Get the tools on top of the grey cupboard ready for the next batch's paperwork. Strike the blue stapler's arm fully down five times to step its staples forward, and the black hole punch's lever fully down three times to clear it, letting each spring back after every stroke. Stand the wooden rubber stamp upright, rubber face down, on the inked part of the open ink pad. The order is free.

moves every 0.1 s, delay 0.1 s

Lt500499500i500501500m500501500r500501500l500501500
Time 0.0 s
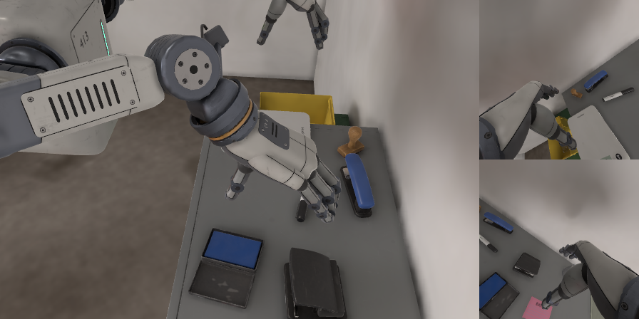C547 R514605333499600501600501491096t515488623i521606624m504606625r487607622l472604602e430557302 L528610438500600500400500510096t515512623i521394624m504394625r487393622l472396602e483588501

L505504500t500489501i500512501m500512500r500512500l500509505
L513511499500501500500t500488501i500514501r500512500l500508504
L522520497500503500500t500486501i500513500m500512500r500511500
L529526497500503500500t500487500i500512500m500512500r500512500l501511503
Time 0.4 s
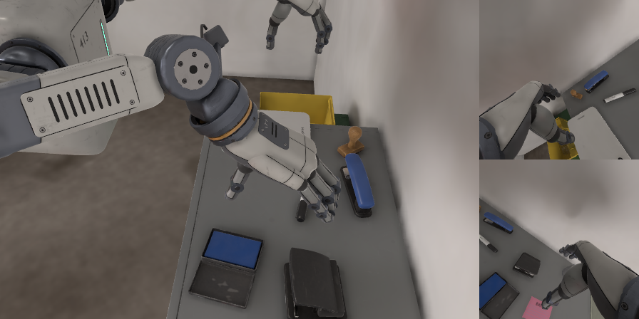C547 R514605333499600501600501491096t515488623i521606624m504606625r487607622l472604602e430557302 L531613438500600500401500511080t515501624i521408625m504405625r488405622l472405607e484589501

L534530497500503500500t500489500i500505500m500512500r500512500l500506502
L535530497500504499500t500495500i500505500m500505500r500505500l500505501
L536531497500504499500t500499500i500501500r500503500l499501499
L536532497500503499500t500494500i500505500m500501500l499500499
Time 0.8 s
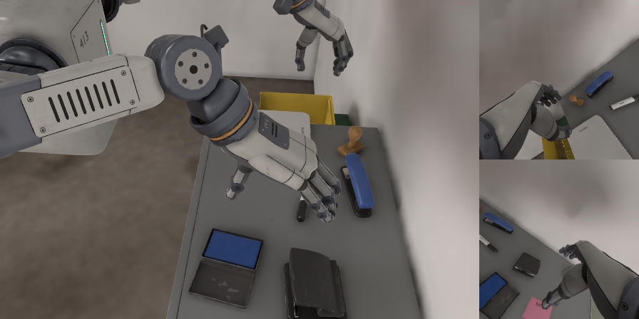C547 R514605333499600501600501491096t515488623i521606624m504606625r487607622l472604602e430557302 L546626437499600500401499516058t515490624i521416625m504416625r488416622l474417611e486595497

L535532497500503499500t500501500i500501500m500501500l499498498
L534531497500504499500t500494500i500504500m500503500
L531530497500503499500t500501500i500499500m500501500
L526529497500503499500i500499500m500501500
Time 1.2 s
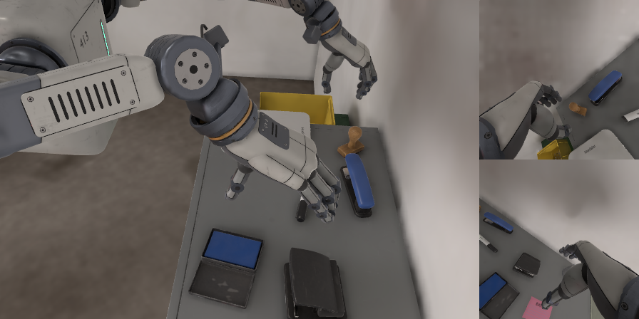C547 R514605333499600501600501491096t515488623i521606624m504606625r487607622l472604602e430557302 L561639435499600500402499521052t515486625i521420625m504418625r488417622l473416609e490601490

L520527498
L514525499500502500500e504505490
L510521499500502500500
L507516499500501499500
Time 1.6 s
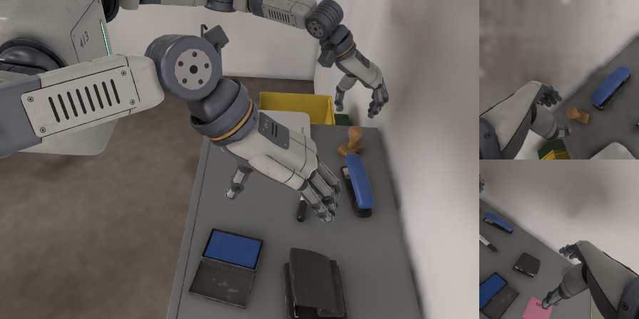C547 R514605333499600501600501491096t515488623i521606624m504606625r487607622l472604602e430557302 L569651435499600500403499525055t515488625i521418625m504418625r488417622l472416609e493604484

L504511499500501499500
hold
hold
L500501500t500499500i500501500m500501500r500501500l500502500
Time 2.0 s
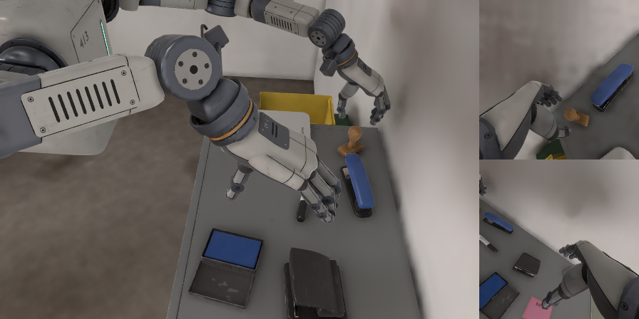C547 R514605333499600501600501491096t515488623i521606624m504606625r487607622l472604602e430557302 L571655434500600500403500526055t515488625i521418625m504418625r488417622l472416609e493606482

L500508499t500495500i500505500m500505500r500505500l500506500
L499515497m500505500l500506500
L499519496t500496500i500505500m500505500r500505500l500506500
L500519497t500496500i500505500m500505500r500505500l500506500
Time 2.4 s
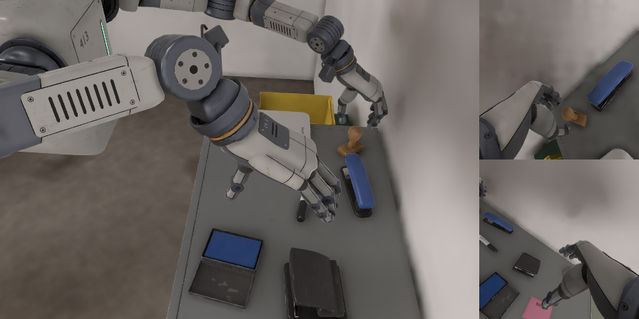C547 R514605333499600501600501491096t515488623i521606624m504606625r487607622l472604602e430557302 L570659434500600500403500526046t515484625i521423625m504423625r488422622l472422609e493608482

L500515499t500496500i500505500m500505500r500505500l500506500
L500512500t500496500i500505500m500505500r500505500l500506500
L500509500t500496500i500505500m500505500r500505500l500505500
L500505500t500495500i500505500m500505500r500505500l500505500
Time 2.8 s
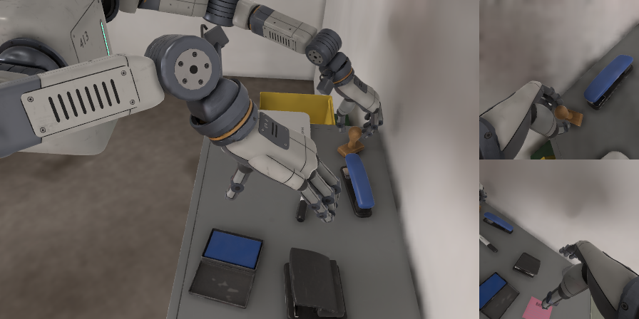C547 R514605333499600501600501491096t515488623i521606624m504606625r487607622l472604602e430557302 L570665433500600500403500526035t515479625i521429625m504429625r488428622l472429609e492611480

Lt500495500i500505500m500505500r500505500l500505500
Lt500495500i500505500m500505500r500505500l500505500
Lt499500500i500505500m500501500r500505500l500505500
Lt500496499i500502499m500501499r500506500l500502500
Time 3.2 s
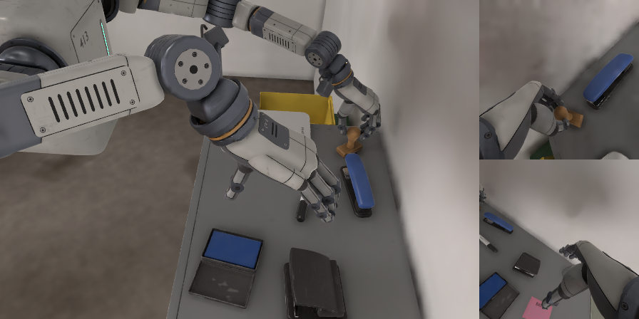C547 R514605333499600501600501491096t515488623i521606624m504606625r487607622l472604602e430557302 L570666433500600500403500526027t515476625i521434626m504434626r488434622l472436609e492611480

Lt500490498i500503499m500502499
Lt501490498i500502499
L499499500i500504499m500503499l500501500
L494493501500502500500r500501500
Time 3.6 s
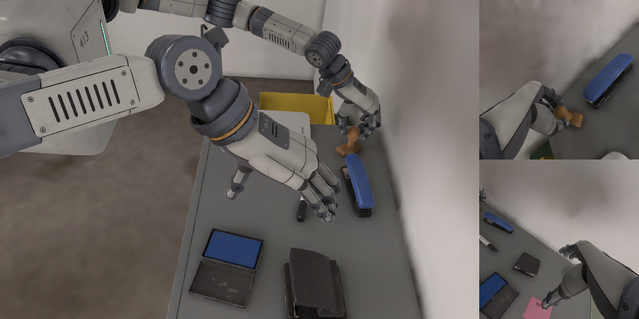C547 R514605333499600501600501491096t515488623i521606624m504606625r487607622l472604602e430557302 L570666433500600500403500526026t515474625i521434626m504433626r488439622l472437609e492611480

L486485502500504500500m500504499
L477479498500506500500
L469478491500508500500
L464481483500509500500
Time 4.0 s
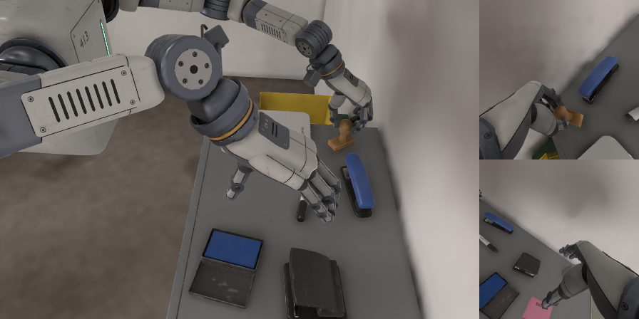C547 R514605333499600501600501491096t515488623i521606624m504606625r487607622l472604602e430557302 L564661433500600500405500531026t516474625i521434625m504433626r488440622l472438609e490610486

L461484477500510500500t500491498i499505499e494494513
L461488473500510501500t500490498i499506499
L462490471500510501500
L462493469500510501500
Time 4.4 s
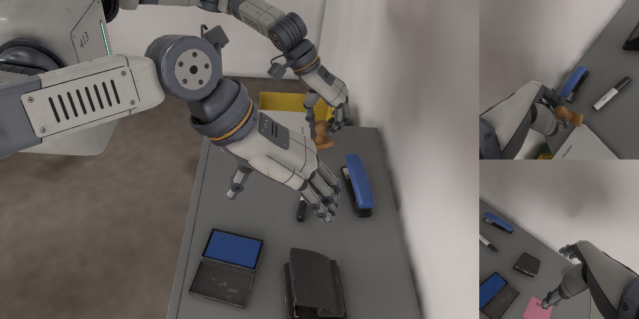C547 R514605333499600501600501491096t515488623i521606624m504606625r487607622l472604602e430557302 L546653423501600500411500546025t515474625i521434626m504433626r488440622l472438609e487608491

L462494467500510501500t501489497i500506498m500504498
L463496466499510500500
L465497466499510500500
L465498464500510501500t501491498i500505499
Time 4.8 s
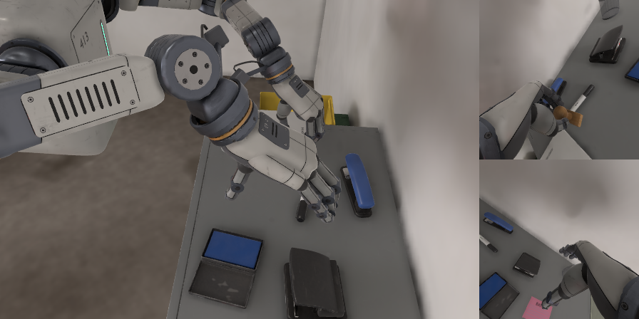C547 R514605333499600501600501491096t515488623i521606624m504606625r487607622l472604602e430557302 L530651409501600500419501558025t515474624i521434625m504434625r488440622l472438609e488609489

L466499464500510501500t500493499i500504499m501504499
L466500463500510500500e510503476
L467502463500510500500
L469503463500510500500m500503499
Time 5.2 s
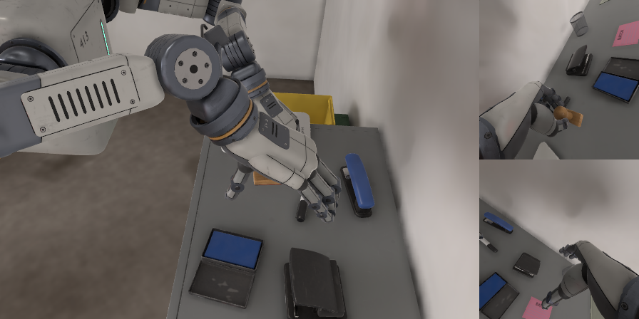C547 R514605333499600500600501491096t515488623i521606624m504606625r487607622l472604602e430557302 L515650393500600500428500570026t515475625i521435625m504434625r488440622l472438609e492611480

L470504462500509500500
L473506462500509500500
L476508464499509500500
L481509467499508500500
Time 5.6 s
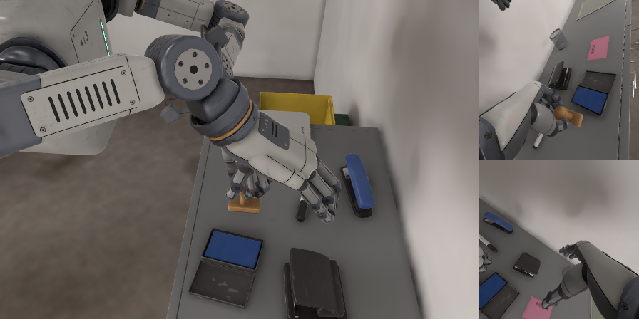C547 R514605333499600501600501491096t515488623i521606624m504606625r487607622l472604602e430557302 L502653377500600500439500579026t515475625i521435625m504434625r488440622l472438609e495614465

L485510469500507500500
L492510474500506500500e500502477
L497511479500505500500e500501483
L501509486499503500500t501490498i500505499
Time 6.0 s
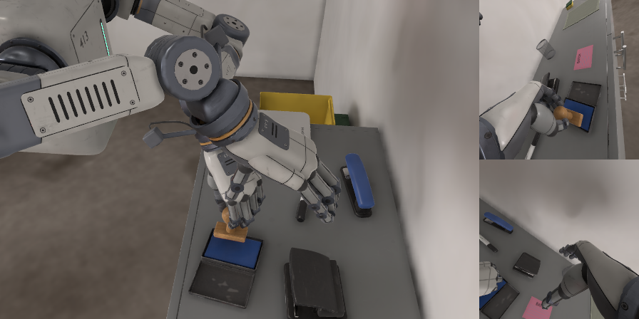C547 R514605333499600501600501491096t515488623i521606624m504606625r487607622l472604602e430557302 L497657364500600500447500585026t515475625i521435625m504434625r488440622l472438609e495617453

L502507490499503500500t501491498i500504499
L502504495t501492498
hold
hold
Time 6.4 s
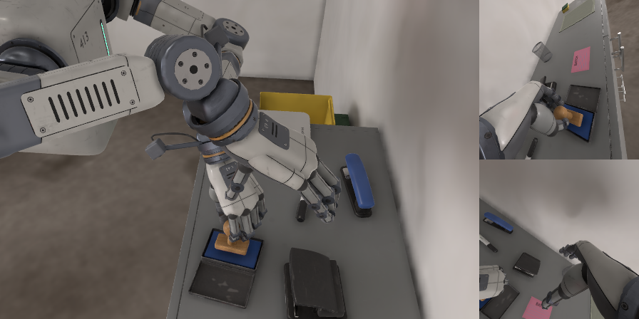C547 R514605333499600501600501491096t515488623i521606624m504606625r487607622l472604602e430557302 L498660360500600499450501587025t516474625i521434625m504434625r488440622l472438609e495617450

hold
L501504502500501500500
L502508503500502500500
L501508502
L500506500
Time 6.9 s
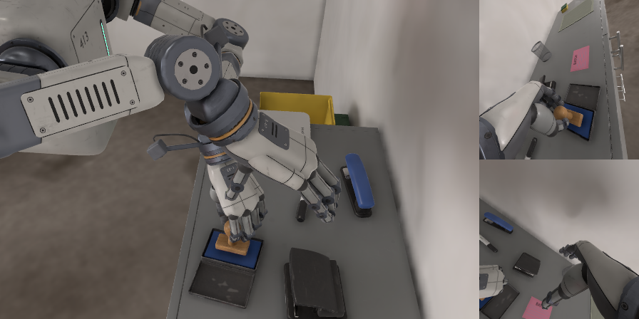C547 R514605333499600501600501491096t515488623i521606624m504606625r487607622l472604602e430557302 L498661361500600499451501587026t516474624i521434625m504434625r488440622l472438609e495618451

hold
hold
hold
Lt500496499i500502499m500502499
Lt499500500i500500501m500501500
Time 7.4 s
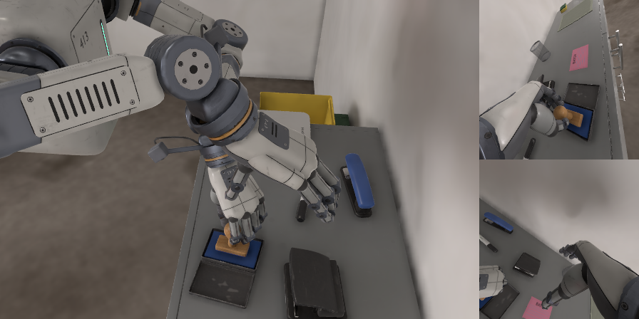C547 R514605333499600501600501491096t515488623i521606624m504606625r487607622l472604602e430557302 L498663361500600499452501588026t516474624i521434625m504433625r488440622l472438609e494619451

L501499501t500502500i500498500m500498500r500498500l500498500
L501498501t500504500i500496500m500496500r500495500l500495500
L500492500t500510500i500489500m500490500r500489500l500486500
L500486499i500490500m500490500r500484500l500485500
L499479499t500505500r500487500l501488500
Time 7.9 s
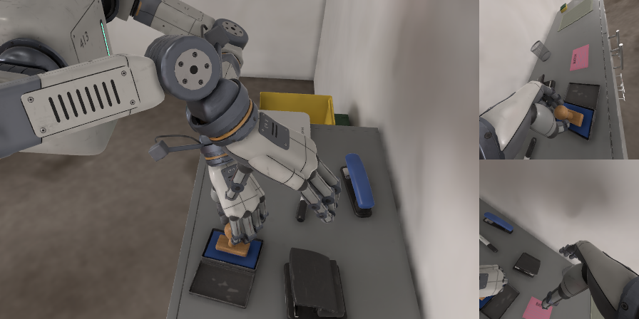C547 R514605333499600501600501491096t515488623i521606624m504606625r487607622l472604602e430557302 L498661361500600499452501588036t516480624i521428626m504428625r488434622l472431609e495618451

L499475500
L500476500
L500479499l500499500
L500488499
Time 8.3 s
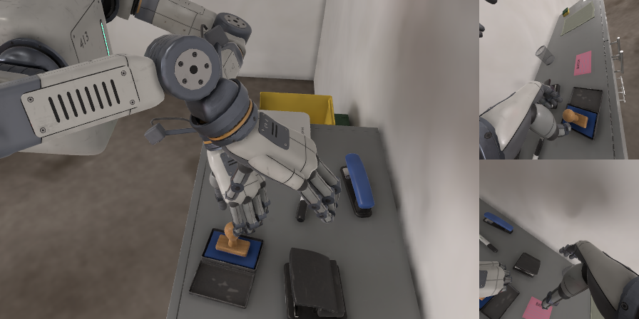C547 R514605333499600501600501491096t515488623i521606624m504606625r487607622l472604602e430557302 L498652361500600499452501588048t515485624i521422626m504421625r488422622l473420609e497614450

L500496500
hold
hold
L508500495498499499500t499495500i500505500m500505500r500505500l500505500
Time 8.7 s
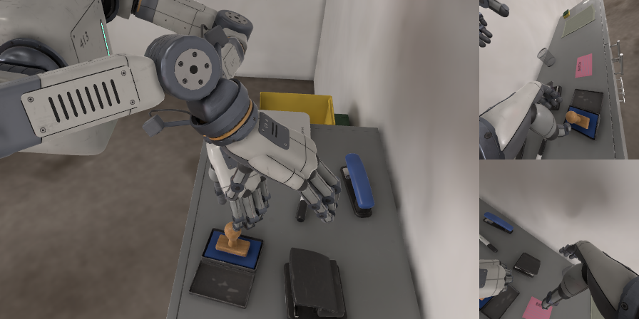C547 R514605333499600501600501491096t515488623i521606624m504606625r487607622l472604602e430557302 L498649361500600499452501588048t516485624i521422626m504421625r488422622l473419609e497612450

L517500488496498497500
L524501482494498496500t500495500i500506500m500505500r500505500l500504500
L529501479492497495500t500496500i500506500m500505500r500505500l500505500e499500492
L531500477491497494500t500496500i500506500m500505500r500505500
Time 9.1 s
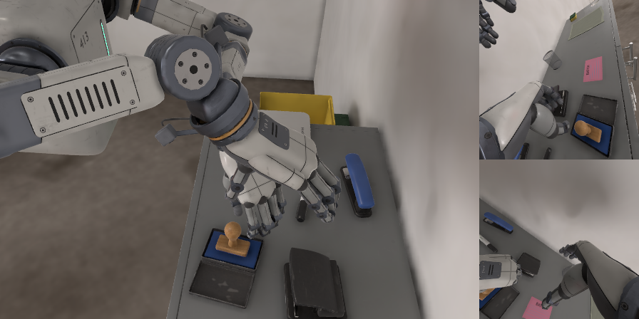C547 R514605333499600501600501491096t515488623i521606624m504606625r487607622l472604602e430557302 L506649355505600493450509586037t515480624i521428626m504427625r488427622l473424609e497613448

L532500477491497494500t500496500i500506500m500505500r500505500l500505500
L529503478491497495500t500495500i500506500m500505500r500505500l500505500
L526505481492497495500t500495500i500506500m500505500r500505500l500505500e498501489
L520507484493497495500t500495500i500506500m500505500r500506500l500505500e500496491
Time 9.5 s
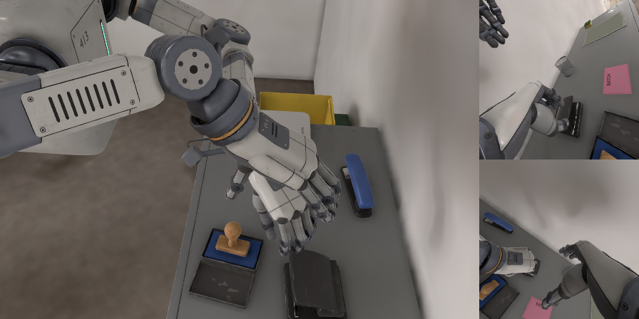C547 R514605333499600501600501491096t515488623i521606624m504606625r487607622l472604602e430557302 L519649345513597481447523581025t515474625i521436626m504434625r488434622l472431609e496614443

L517508487494498496500t500495500i500506500m500505500r500506500l500505500e500496492
L512510491495498497500t500495500i500506500m500505500r500506500l500505500e499500494
L508510494496498498500t500495500i500506500m500505500r500506500l500505500e498502496
L504507497t500495500i500507500m500505500r500506500l500506500
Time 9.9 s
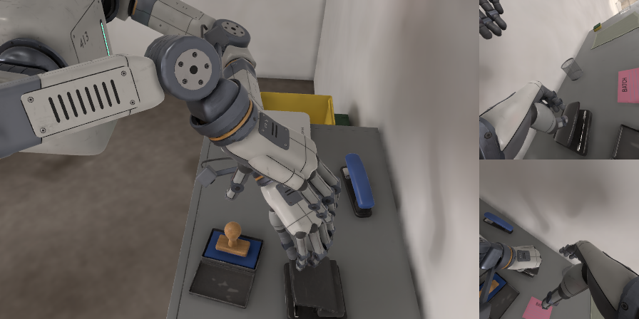C547 R514605333499600501600501491096t515488623i521606624m504606625r487607622l472604602e430557302 L526653340519595473446532577011t515468625i521444626m504440625r488441622l472438609e496613439

Lt500495500m500505500r500506500l500506500
L500501500500500499500t500495500m500505500r500505500l500506500
L500500500t500495500m500506500l500505500
Lt500494500
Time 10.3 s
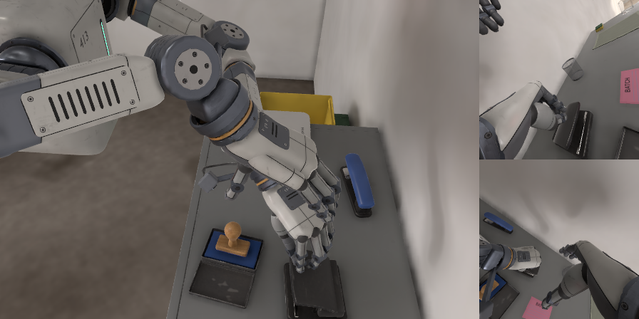C547 R514605333499600501600501491096t515488623i521606624m504606625r487607622l472604602e430557302 L527654339520594472446534577001t515463625i522449626m504446626r488448622l472444609e495613439

L500501500t500496499i499502499m500501499
L500509500t500492497i499504498m500502499
L499519499500501501500
L499528499t501496499i500503499m500501500
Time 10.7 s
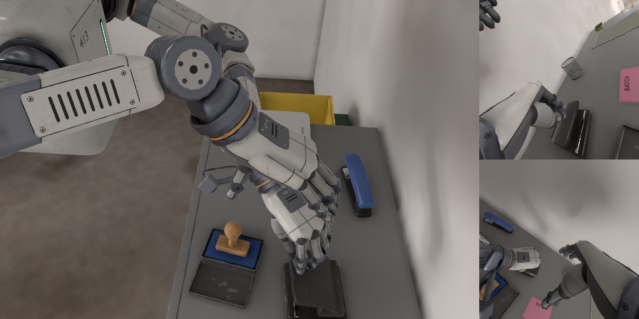C547 R514605333499600501600501491096t515488623i521606624m504606625r487607622l472604602e430557302 L527657339520594472446534577000t515458624i521449626m504450625r488449622l472447609e495614439

L499534500
L499530500t501495498i499505498m500501499
L501527501t501491497i499509497m500503499
L502521501t501490496i499510496m500504498
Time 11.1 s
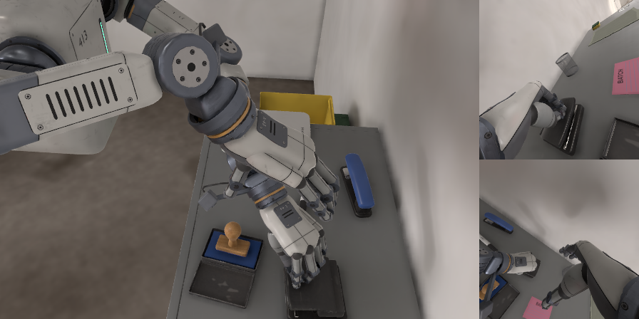C547 R514605333500600500600500491096t515488623i521606624m504606625r487607622l472604602e430557302 L526665338519594471447535577000t515455623i521447626m504449625r488449622l472447609e491619437

Lt502492497i499512496
L502518503
hold
L502514503
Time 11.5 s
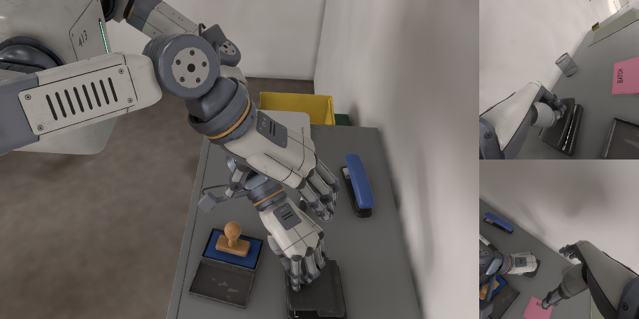C547 R513605333500600500600500491096t515488623i521606624m504606625r487607622l472604602e430557302 L526666338520593470447536577000t515452622i522446627m503450624r488449622l472447609e491620437

L502498503
L502481503502499501500e509486504
L501477503e510484504
L499484501
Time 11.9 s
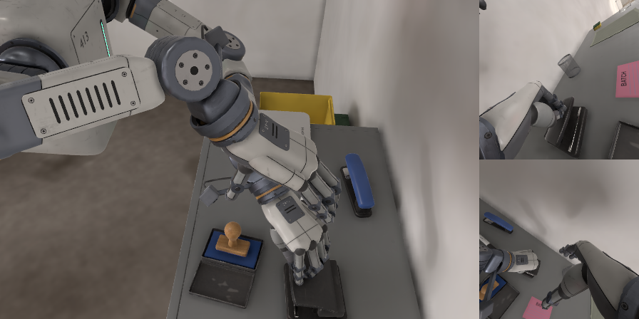C547 R514605333499600501600501491096t515488623i521606624m504606625r487607622l472604602e430557302 L527661339520594472446534577000t514453622i522447626m503450625r488449622l472447609e493618438

L500507500i498510496
L500531500
L500534500
L500525501
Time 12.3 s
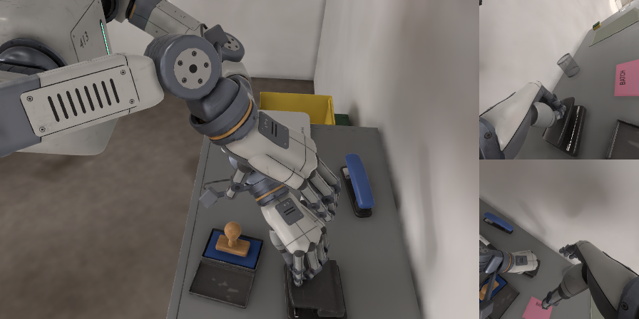C547 R514605333499600500600501491096t515488623i521606624m504606625r487607622l472604602e430557302 L526665338519594471447535577000t514452622i521447626m503450625r488449622l472447609e492618438

L502502502m501503499
L502481502
L501478501e509484502
L499483501
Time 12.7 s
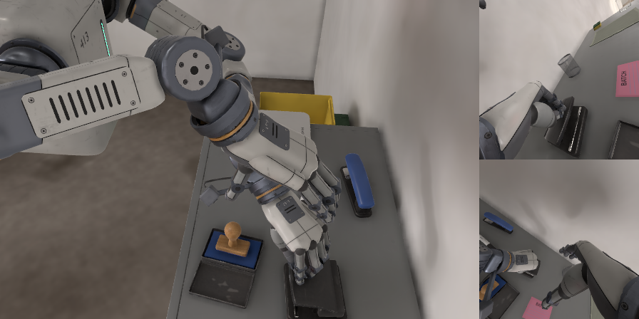C547 R514605333499600501600501491096t515488623i521606624m504606625r487607622l472604602e430557302 L527662339520594472446535577000t514451621i521446627m504449625r488449622l472447609e493618438

L500507501
L500531500
L500533499
L500524501
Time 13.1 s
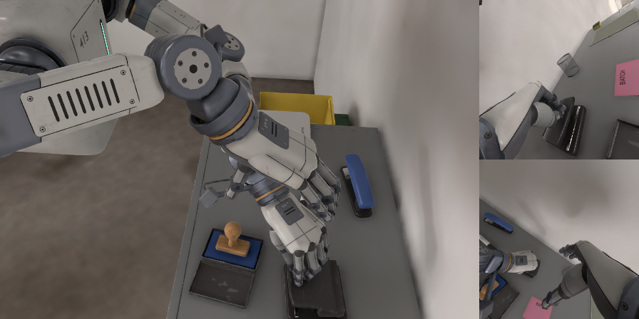C547 R514605333499600501600501491096t515488623i521606624m504606625r487607622l472604602e430557302 L526665338519594471447535577000t514452622i521446626m504450625r488449622l472447609e493618438

L501502502
L502481502
L501474501
L499474500e508484502
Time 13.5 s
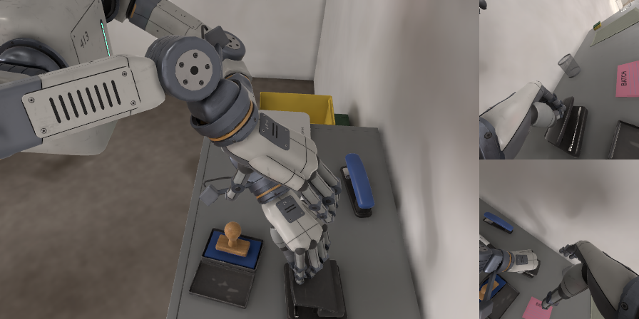C547 R514605333499600501600501491096t515488623i521606624m504606625r487607622l472604602e430557302 L527661339519594472446534577000t514452622i521446626m504450625r488449622l472447609e493618438

L500481500
hold
hold
hold
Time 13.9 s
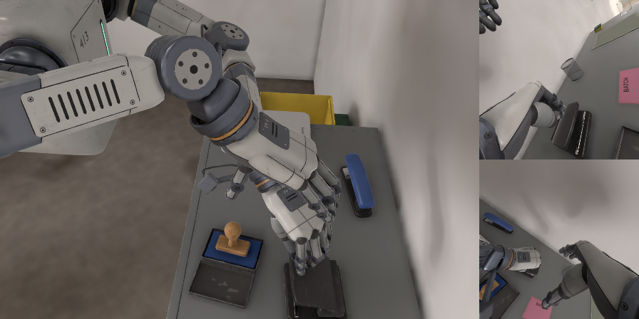C547 R514605333499600501600501491096t515488623i521606624m504606625r487607622l472604602e430557302 L527655339519594472446534577000t514453622i521447626m504450625r488449622l472447609e495613439

L504492508501499501500t502489496i499513495m500504498
L510485517502497502500t503488495i499514495
L516484528503495503500t501497498i500508497m500502499
L520488536503495504500t501504501i500504499m500499500
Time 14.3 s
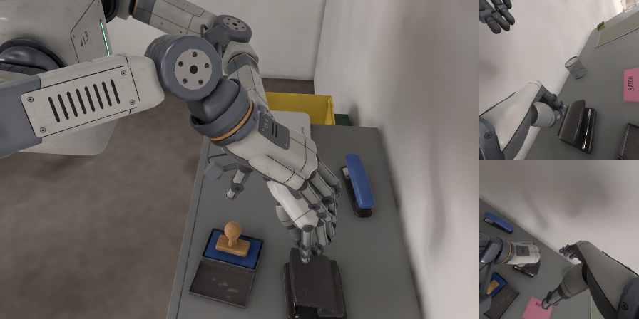C547 R514605333499600501600501491096t515488623i521606624m504606625r487607622l472604602e430557302 L530651344518595474443531576000t514452622i522447626m504450625r488449622l472447609e496611441

L523493542504495504500t500503500e507488530
L523497543504495504500t500502500e505488530
L524499545504494504500e503489530
L524500544504494504500
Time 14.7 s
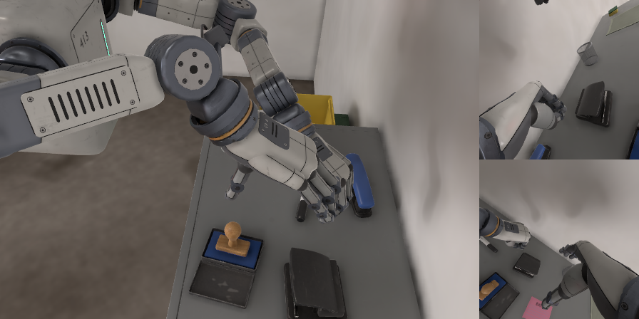C547 R514605333499600501600501491096t515488623i521606624m504606625r487607622l472604602e430557302 L539648362514597481436524573000t514456622i522448626m504450625r488449622l472447609e499606454

L525501545505494504500i500502499
L524500544504495504500m500501500
L524500544504495504500
L524500544504494504500
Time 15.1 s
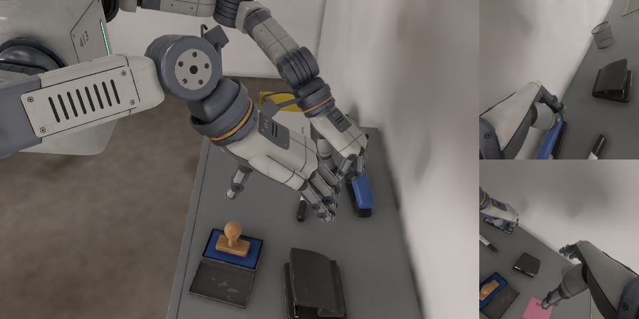C547 R514605333499600501600501491096t515488623i521606624m504606625r487607622l472604602e430557302 L550648382510599488429516568000t514458623i522450625m504450625r488449622l472447609e499603465

L524500544504494504500t501499499
L524501542504495504500i500499500e498490514
L522504540504495504500e499492510
L519508536504495503500t500499500
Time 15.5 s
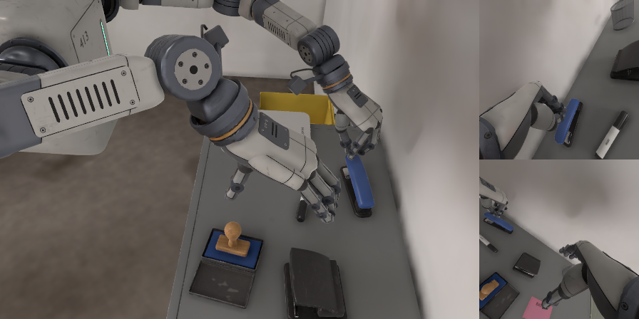C547 R514605333499600501600501491096t515488623i521606624m504606625r487607622l472604602e430557302 L560649401505600494423507563000t514458622i522451625m504450625r488449622l472447609e498600472

L515513527503496502500
L511517519503497502500
L507518512502497502500
L504516506502498501500
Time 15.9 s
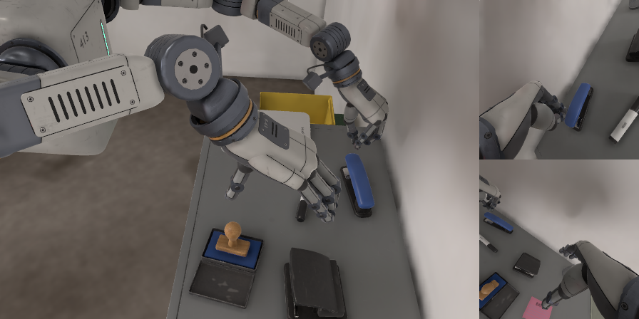C547 R514605333499600501600501491096t515488623i521606624m504606625r487607622l472604602e430557302 L566655412501600499419501558000t513458623i522451625m504450625r488449622l472447609e498601474

L502510503501499501500
hold
hold
hold
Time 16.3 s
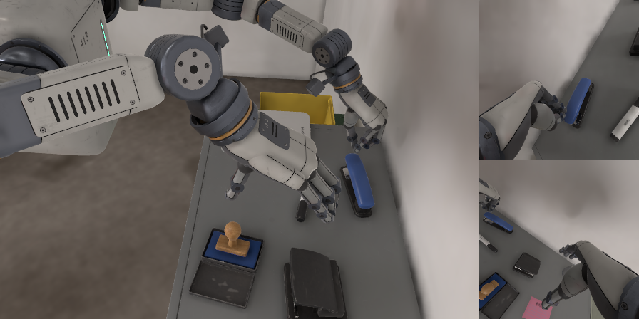C547 R514605333499600501600501491096t515488623i521606624m504606625r487607622l472604602e430557302 L566658413499600500418500557000t513458623i522451625m504450625r488449622l472447609e498602473

L500510498500500499500
L500521497t500499499
L500529498
L500528500
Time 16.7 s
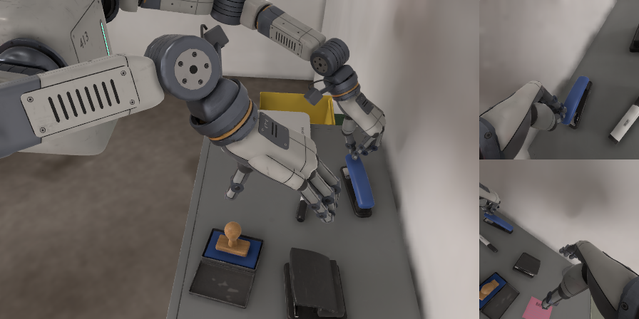C547 R514605333499600501600501491096t515488623i521606624m504606625r487607622l472604602e430557302 L566664412500600500418500557000t513459622i522451625m504450625r488449622l472447609e497605472

L499524500i501497501
L498522500
L497519500t501498499
hold
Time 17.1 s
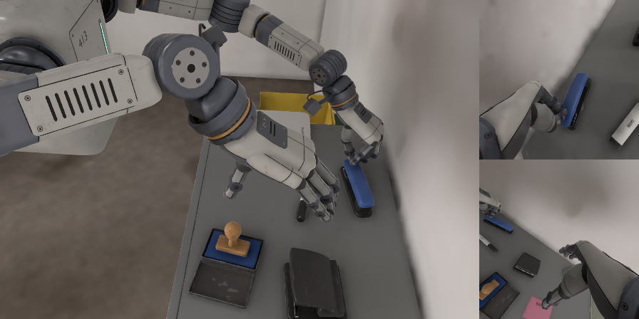C547 R514605333500600501600500491096t515488623i521606624m504606625r487607622l472604602e430557302 L568669412502600499418503557000t512461623i521456623m504450625r488449622l472447609e497608470

L496516500i502492503
L496516500502500502500
hold
Li502491503
L495514500
L495501500t501498500
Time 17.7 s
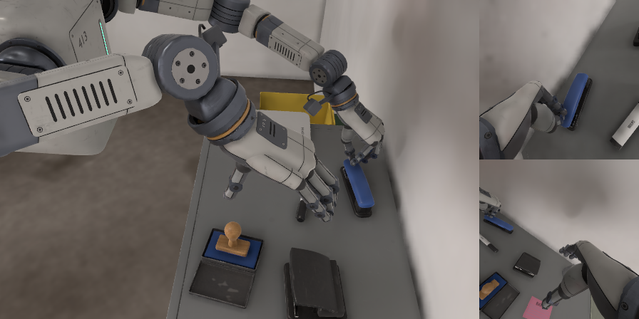C547 R513605333500600501600500491096t515488623i521606624m504606625r487607622l472604602e430557302 L568669412502600499418503557000t511461622i521456623m504450625r488449622l472447609e497608470

L496486500
L497483500t501498499e502488505
L498490501
L500506500t501494498i500500499m501502499
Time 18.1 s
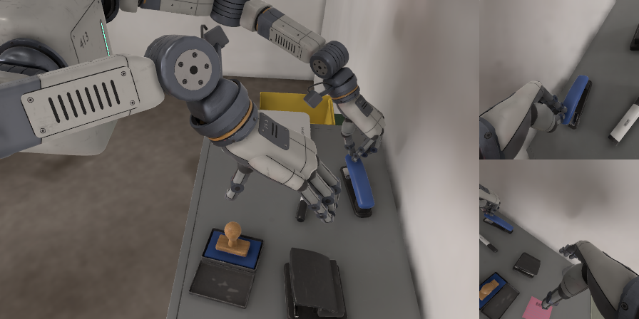C547 R514605333499600501600501491096t515488623i521606624m504606625r487607622l472604602e430557302 L566663412500600500418500557000t512460622i523450626m504450625r488449622l472447609e497605471

L500527500t501489496i499504498m501503498
L500530500i499504498
L498523500t500498499i501496501m500501500
L497503500t501500500i501493502m499500500
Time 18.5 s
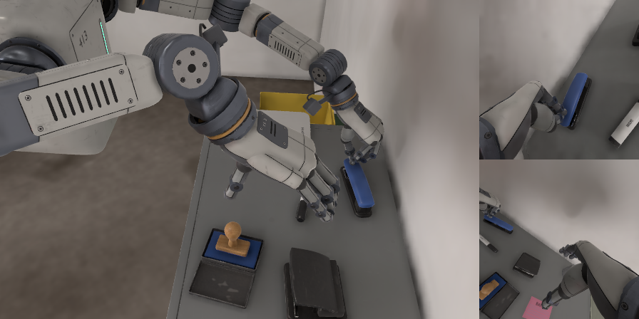C547 R514605333500600501600500491096t515488623i521606624m504606625r487607622l472604602e430556302 L567669412502600499418502557000t511459622i521457623m504451624r488449622l472447609e497608470

L497486500t501499500i502492503
L497482500
L499488501
L500506500m501501500
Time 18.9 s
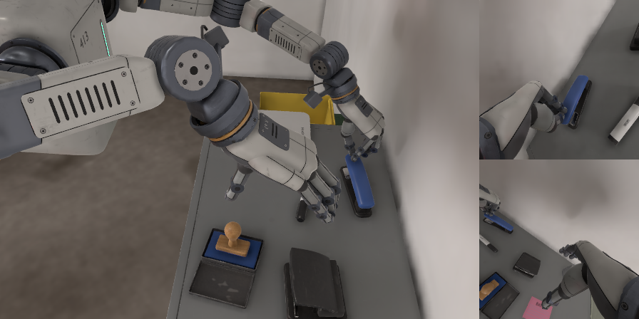C547 R514605333499600501600501491096t515488623i521606624m504606625r487607622l472604602e430557302 L566664412500600500418500557000t512460622i522452625m503450625r488449622l472447609e497606471

L500526500i500498500e499509494
L500529500i499499500
L499523500
L498504501i501494502
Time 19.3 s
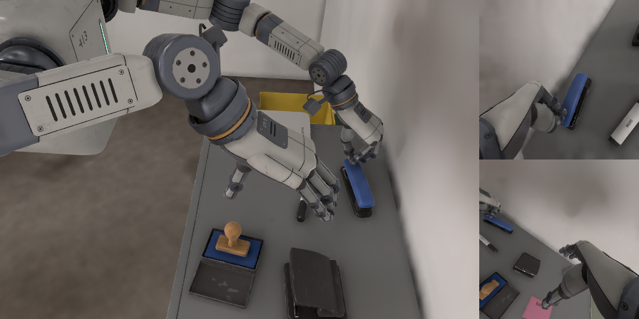C547 R514605333500600501600500491096t515488623i521606624m504606625r487607622l472604602e430557302 L567669412502600499418502557000t511462622i521457623m504451625r488449622l472447609e497607470

L497486501t501497499
L498481501
L499488502
L500506500t500498500
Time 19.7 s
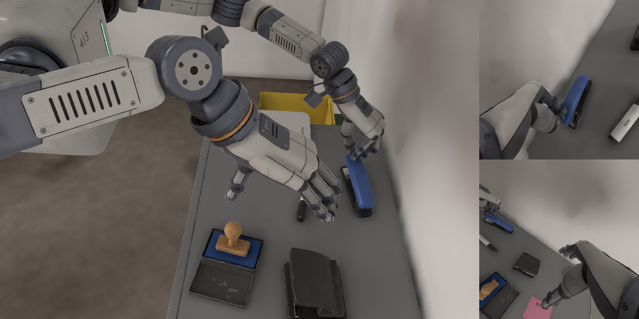C547 R514605333499600501600501491096t515488623i521606624m504606625r487607622l472604602e430557302 L567663412500600500418500557000t511461622i522453624m504450625r488449622l472447609e497605471

L500527500
L500530500
L498522500
L497503500
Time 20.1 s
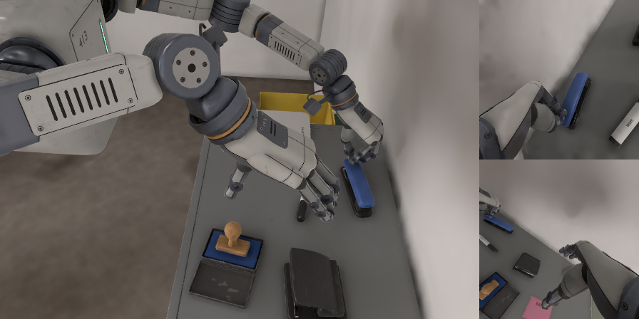C547 R514605333500600500600500491096t515488623i521606624m504606625r487607622l472604602e430557302 L567669412502600499418502557000t510462623i521457623m504452624r488449622l472447609e497608470

L497485500t502494498i501494502e502489506
L497481500t503488497i500498501m500501500e502486507
L498488501t503486496i500502499m500503499
L500507500t504487496
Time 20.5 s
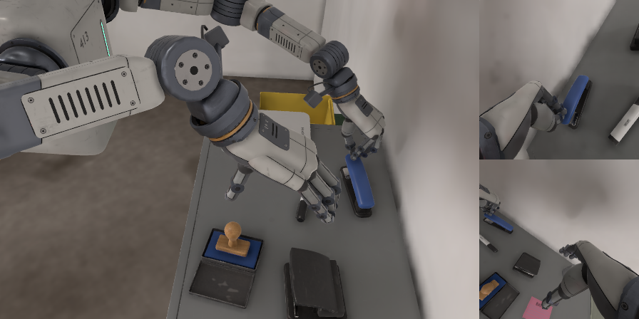C547 R514605333499600501600501491096t515488623i521606624m504606625r487607622l472604602e430557302 L566663412500600500418500557000t511458622i521453624m504450625r488449622l472447609e497605471

L500527500i499504498
L500530500
L499522500t504489497
L498503500
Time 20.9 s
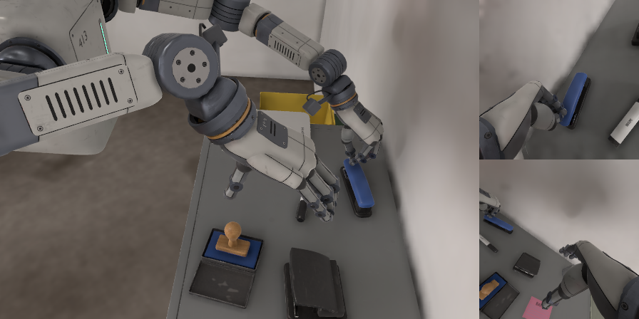C547 R514605333500600500600500491096t515488623i521606624m504606625r487607622l472604602e430557302 L567669412502600499418502557000t511458622i521456623m504450625r488449622l472447609e497607470

L498485500t504495500i500496502m500501500
L498477500t504492498i500499500m500502499
L499479502t504488496i499504498m500504498
L500483500t505488496i499506497
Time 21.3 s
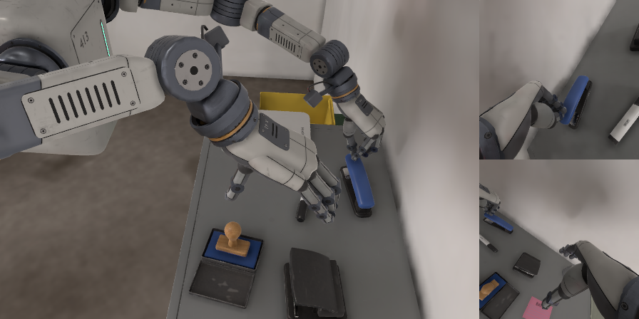C547 R514605333499600501600501491096t515488623i521606624m504606625r487607622l472604602e430557302 L566662412500600500418500557000t512456623i521451625m503448626r488449622l472447609e497605471

hold
hold
hold
L494491504t504496498i500501500m501501499r499496501l499496501
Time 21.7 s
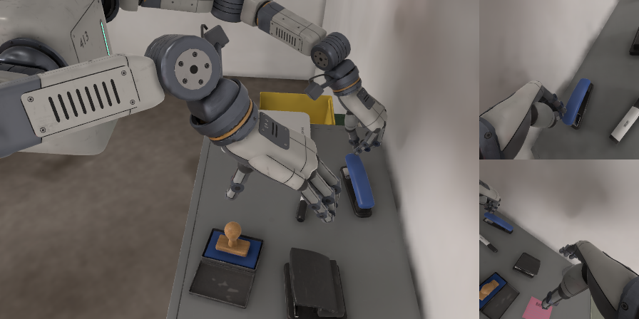C547 R514605333499600501600501491096t515488623i521606624m504606625r487607622l472604602e430557302 L566659412500600500418500557000t512454623i521451625m503448626r488449622l472447609e498603472

L487481508t502517503i501482504m499483502r499479503l497482503e496488520
L481471512t501538503i503461503m499463502r499467502l499469501
L477466514t501544502i501457500m501464500r500467499l501467497
L477464513t501532499i499473497r501480498
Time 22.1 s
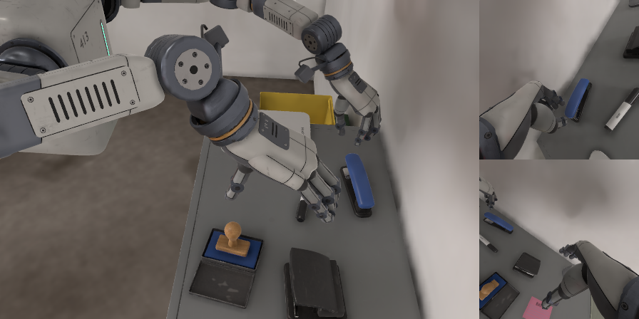C547 R514605333499600501600501491096t515488623i521606624m504606625r487607622l472604602e430557302 L560650416501600500418501557043t513480626i523423629m502421629r486423625l469422612e496599480

L478465512t502515498i497489497m501489497r501489498l502488496
L481468511r501492498l501493497
L484473509m500497499
L487478507
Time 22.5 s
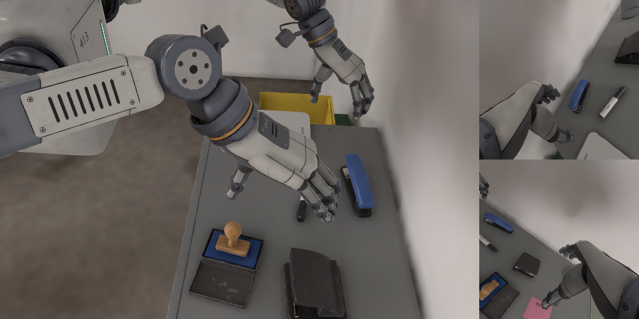C547 R514605333499600501600501491096t515488623i521606624m504606625r487607622l472604602e430557302 L551635421501600500418501557082t515502624i521404626m504405625r488405622l472405607e492593490

L490483506l500498499
L495491504
L498497501
hold
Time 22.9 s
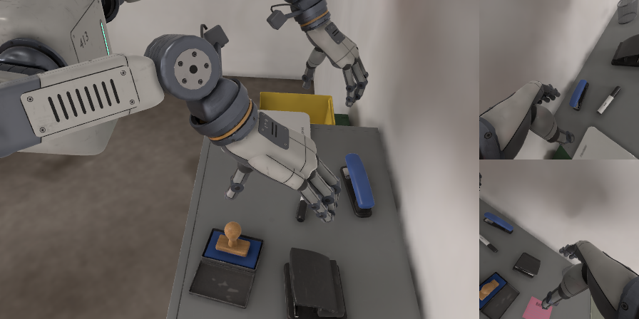C547 R514605333499600501600501491096t515488623i521606624m504606625r487607622l472604602e430557302 L548630423501600500418500557083t515502624i521404626m504404625r488403621l472405607e490590493

hold
hold
hold
hold
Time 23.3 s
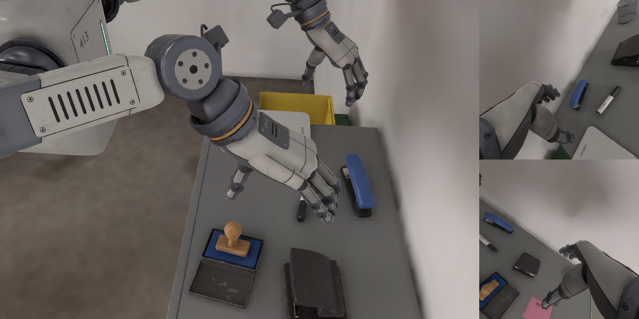C547 R514605333499600501600501491096t515488623i521606624m504606625r487607622l472604602e430557302 L548629423500600500418500557083t515502624i521404626m504404625r488403621l472405607e490590493

hold
hold
hold
hold
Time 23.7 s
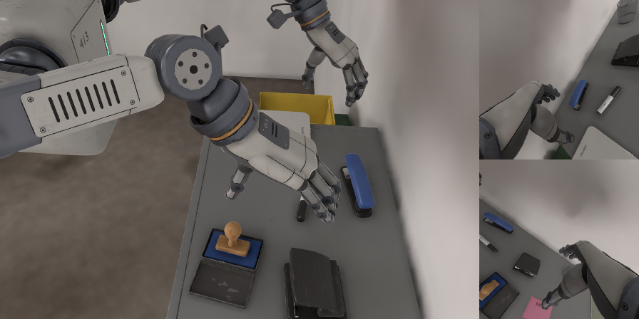C547 R514605333499600501600501491096t515488623i521606624m504606625r487607622l472604602e430557302 L548630423500600500418500557083t515502624i521404626m504404625r488403621l472405607e490590493

done
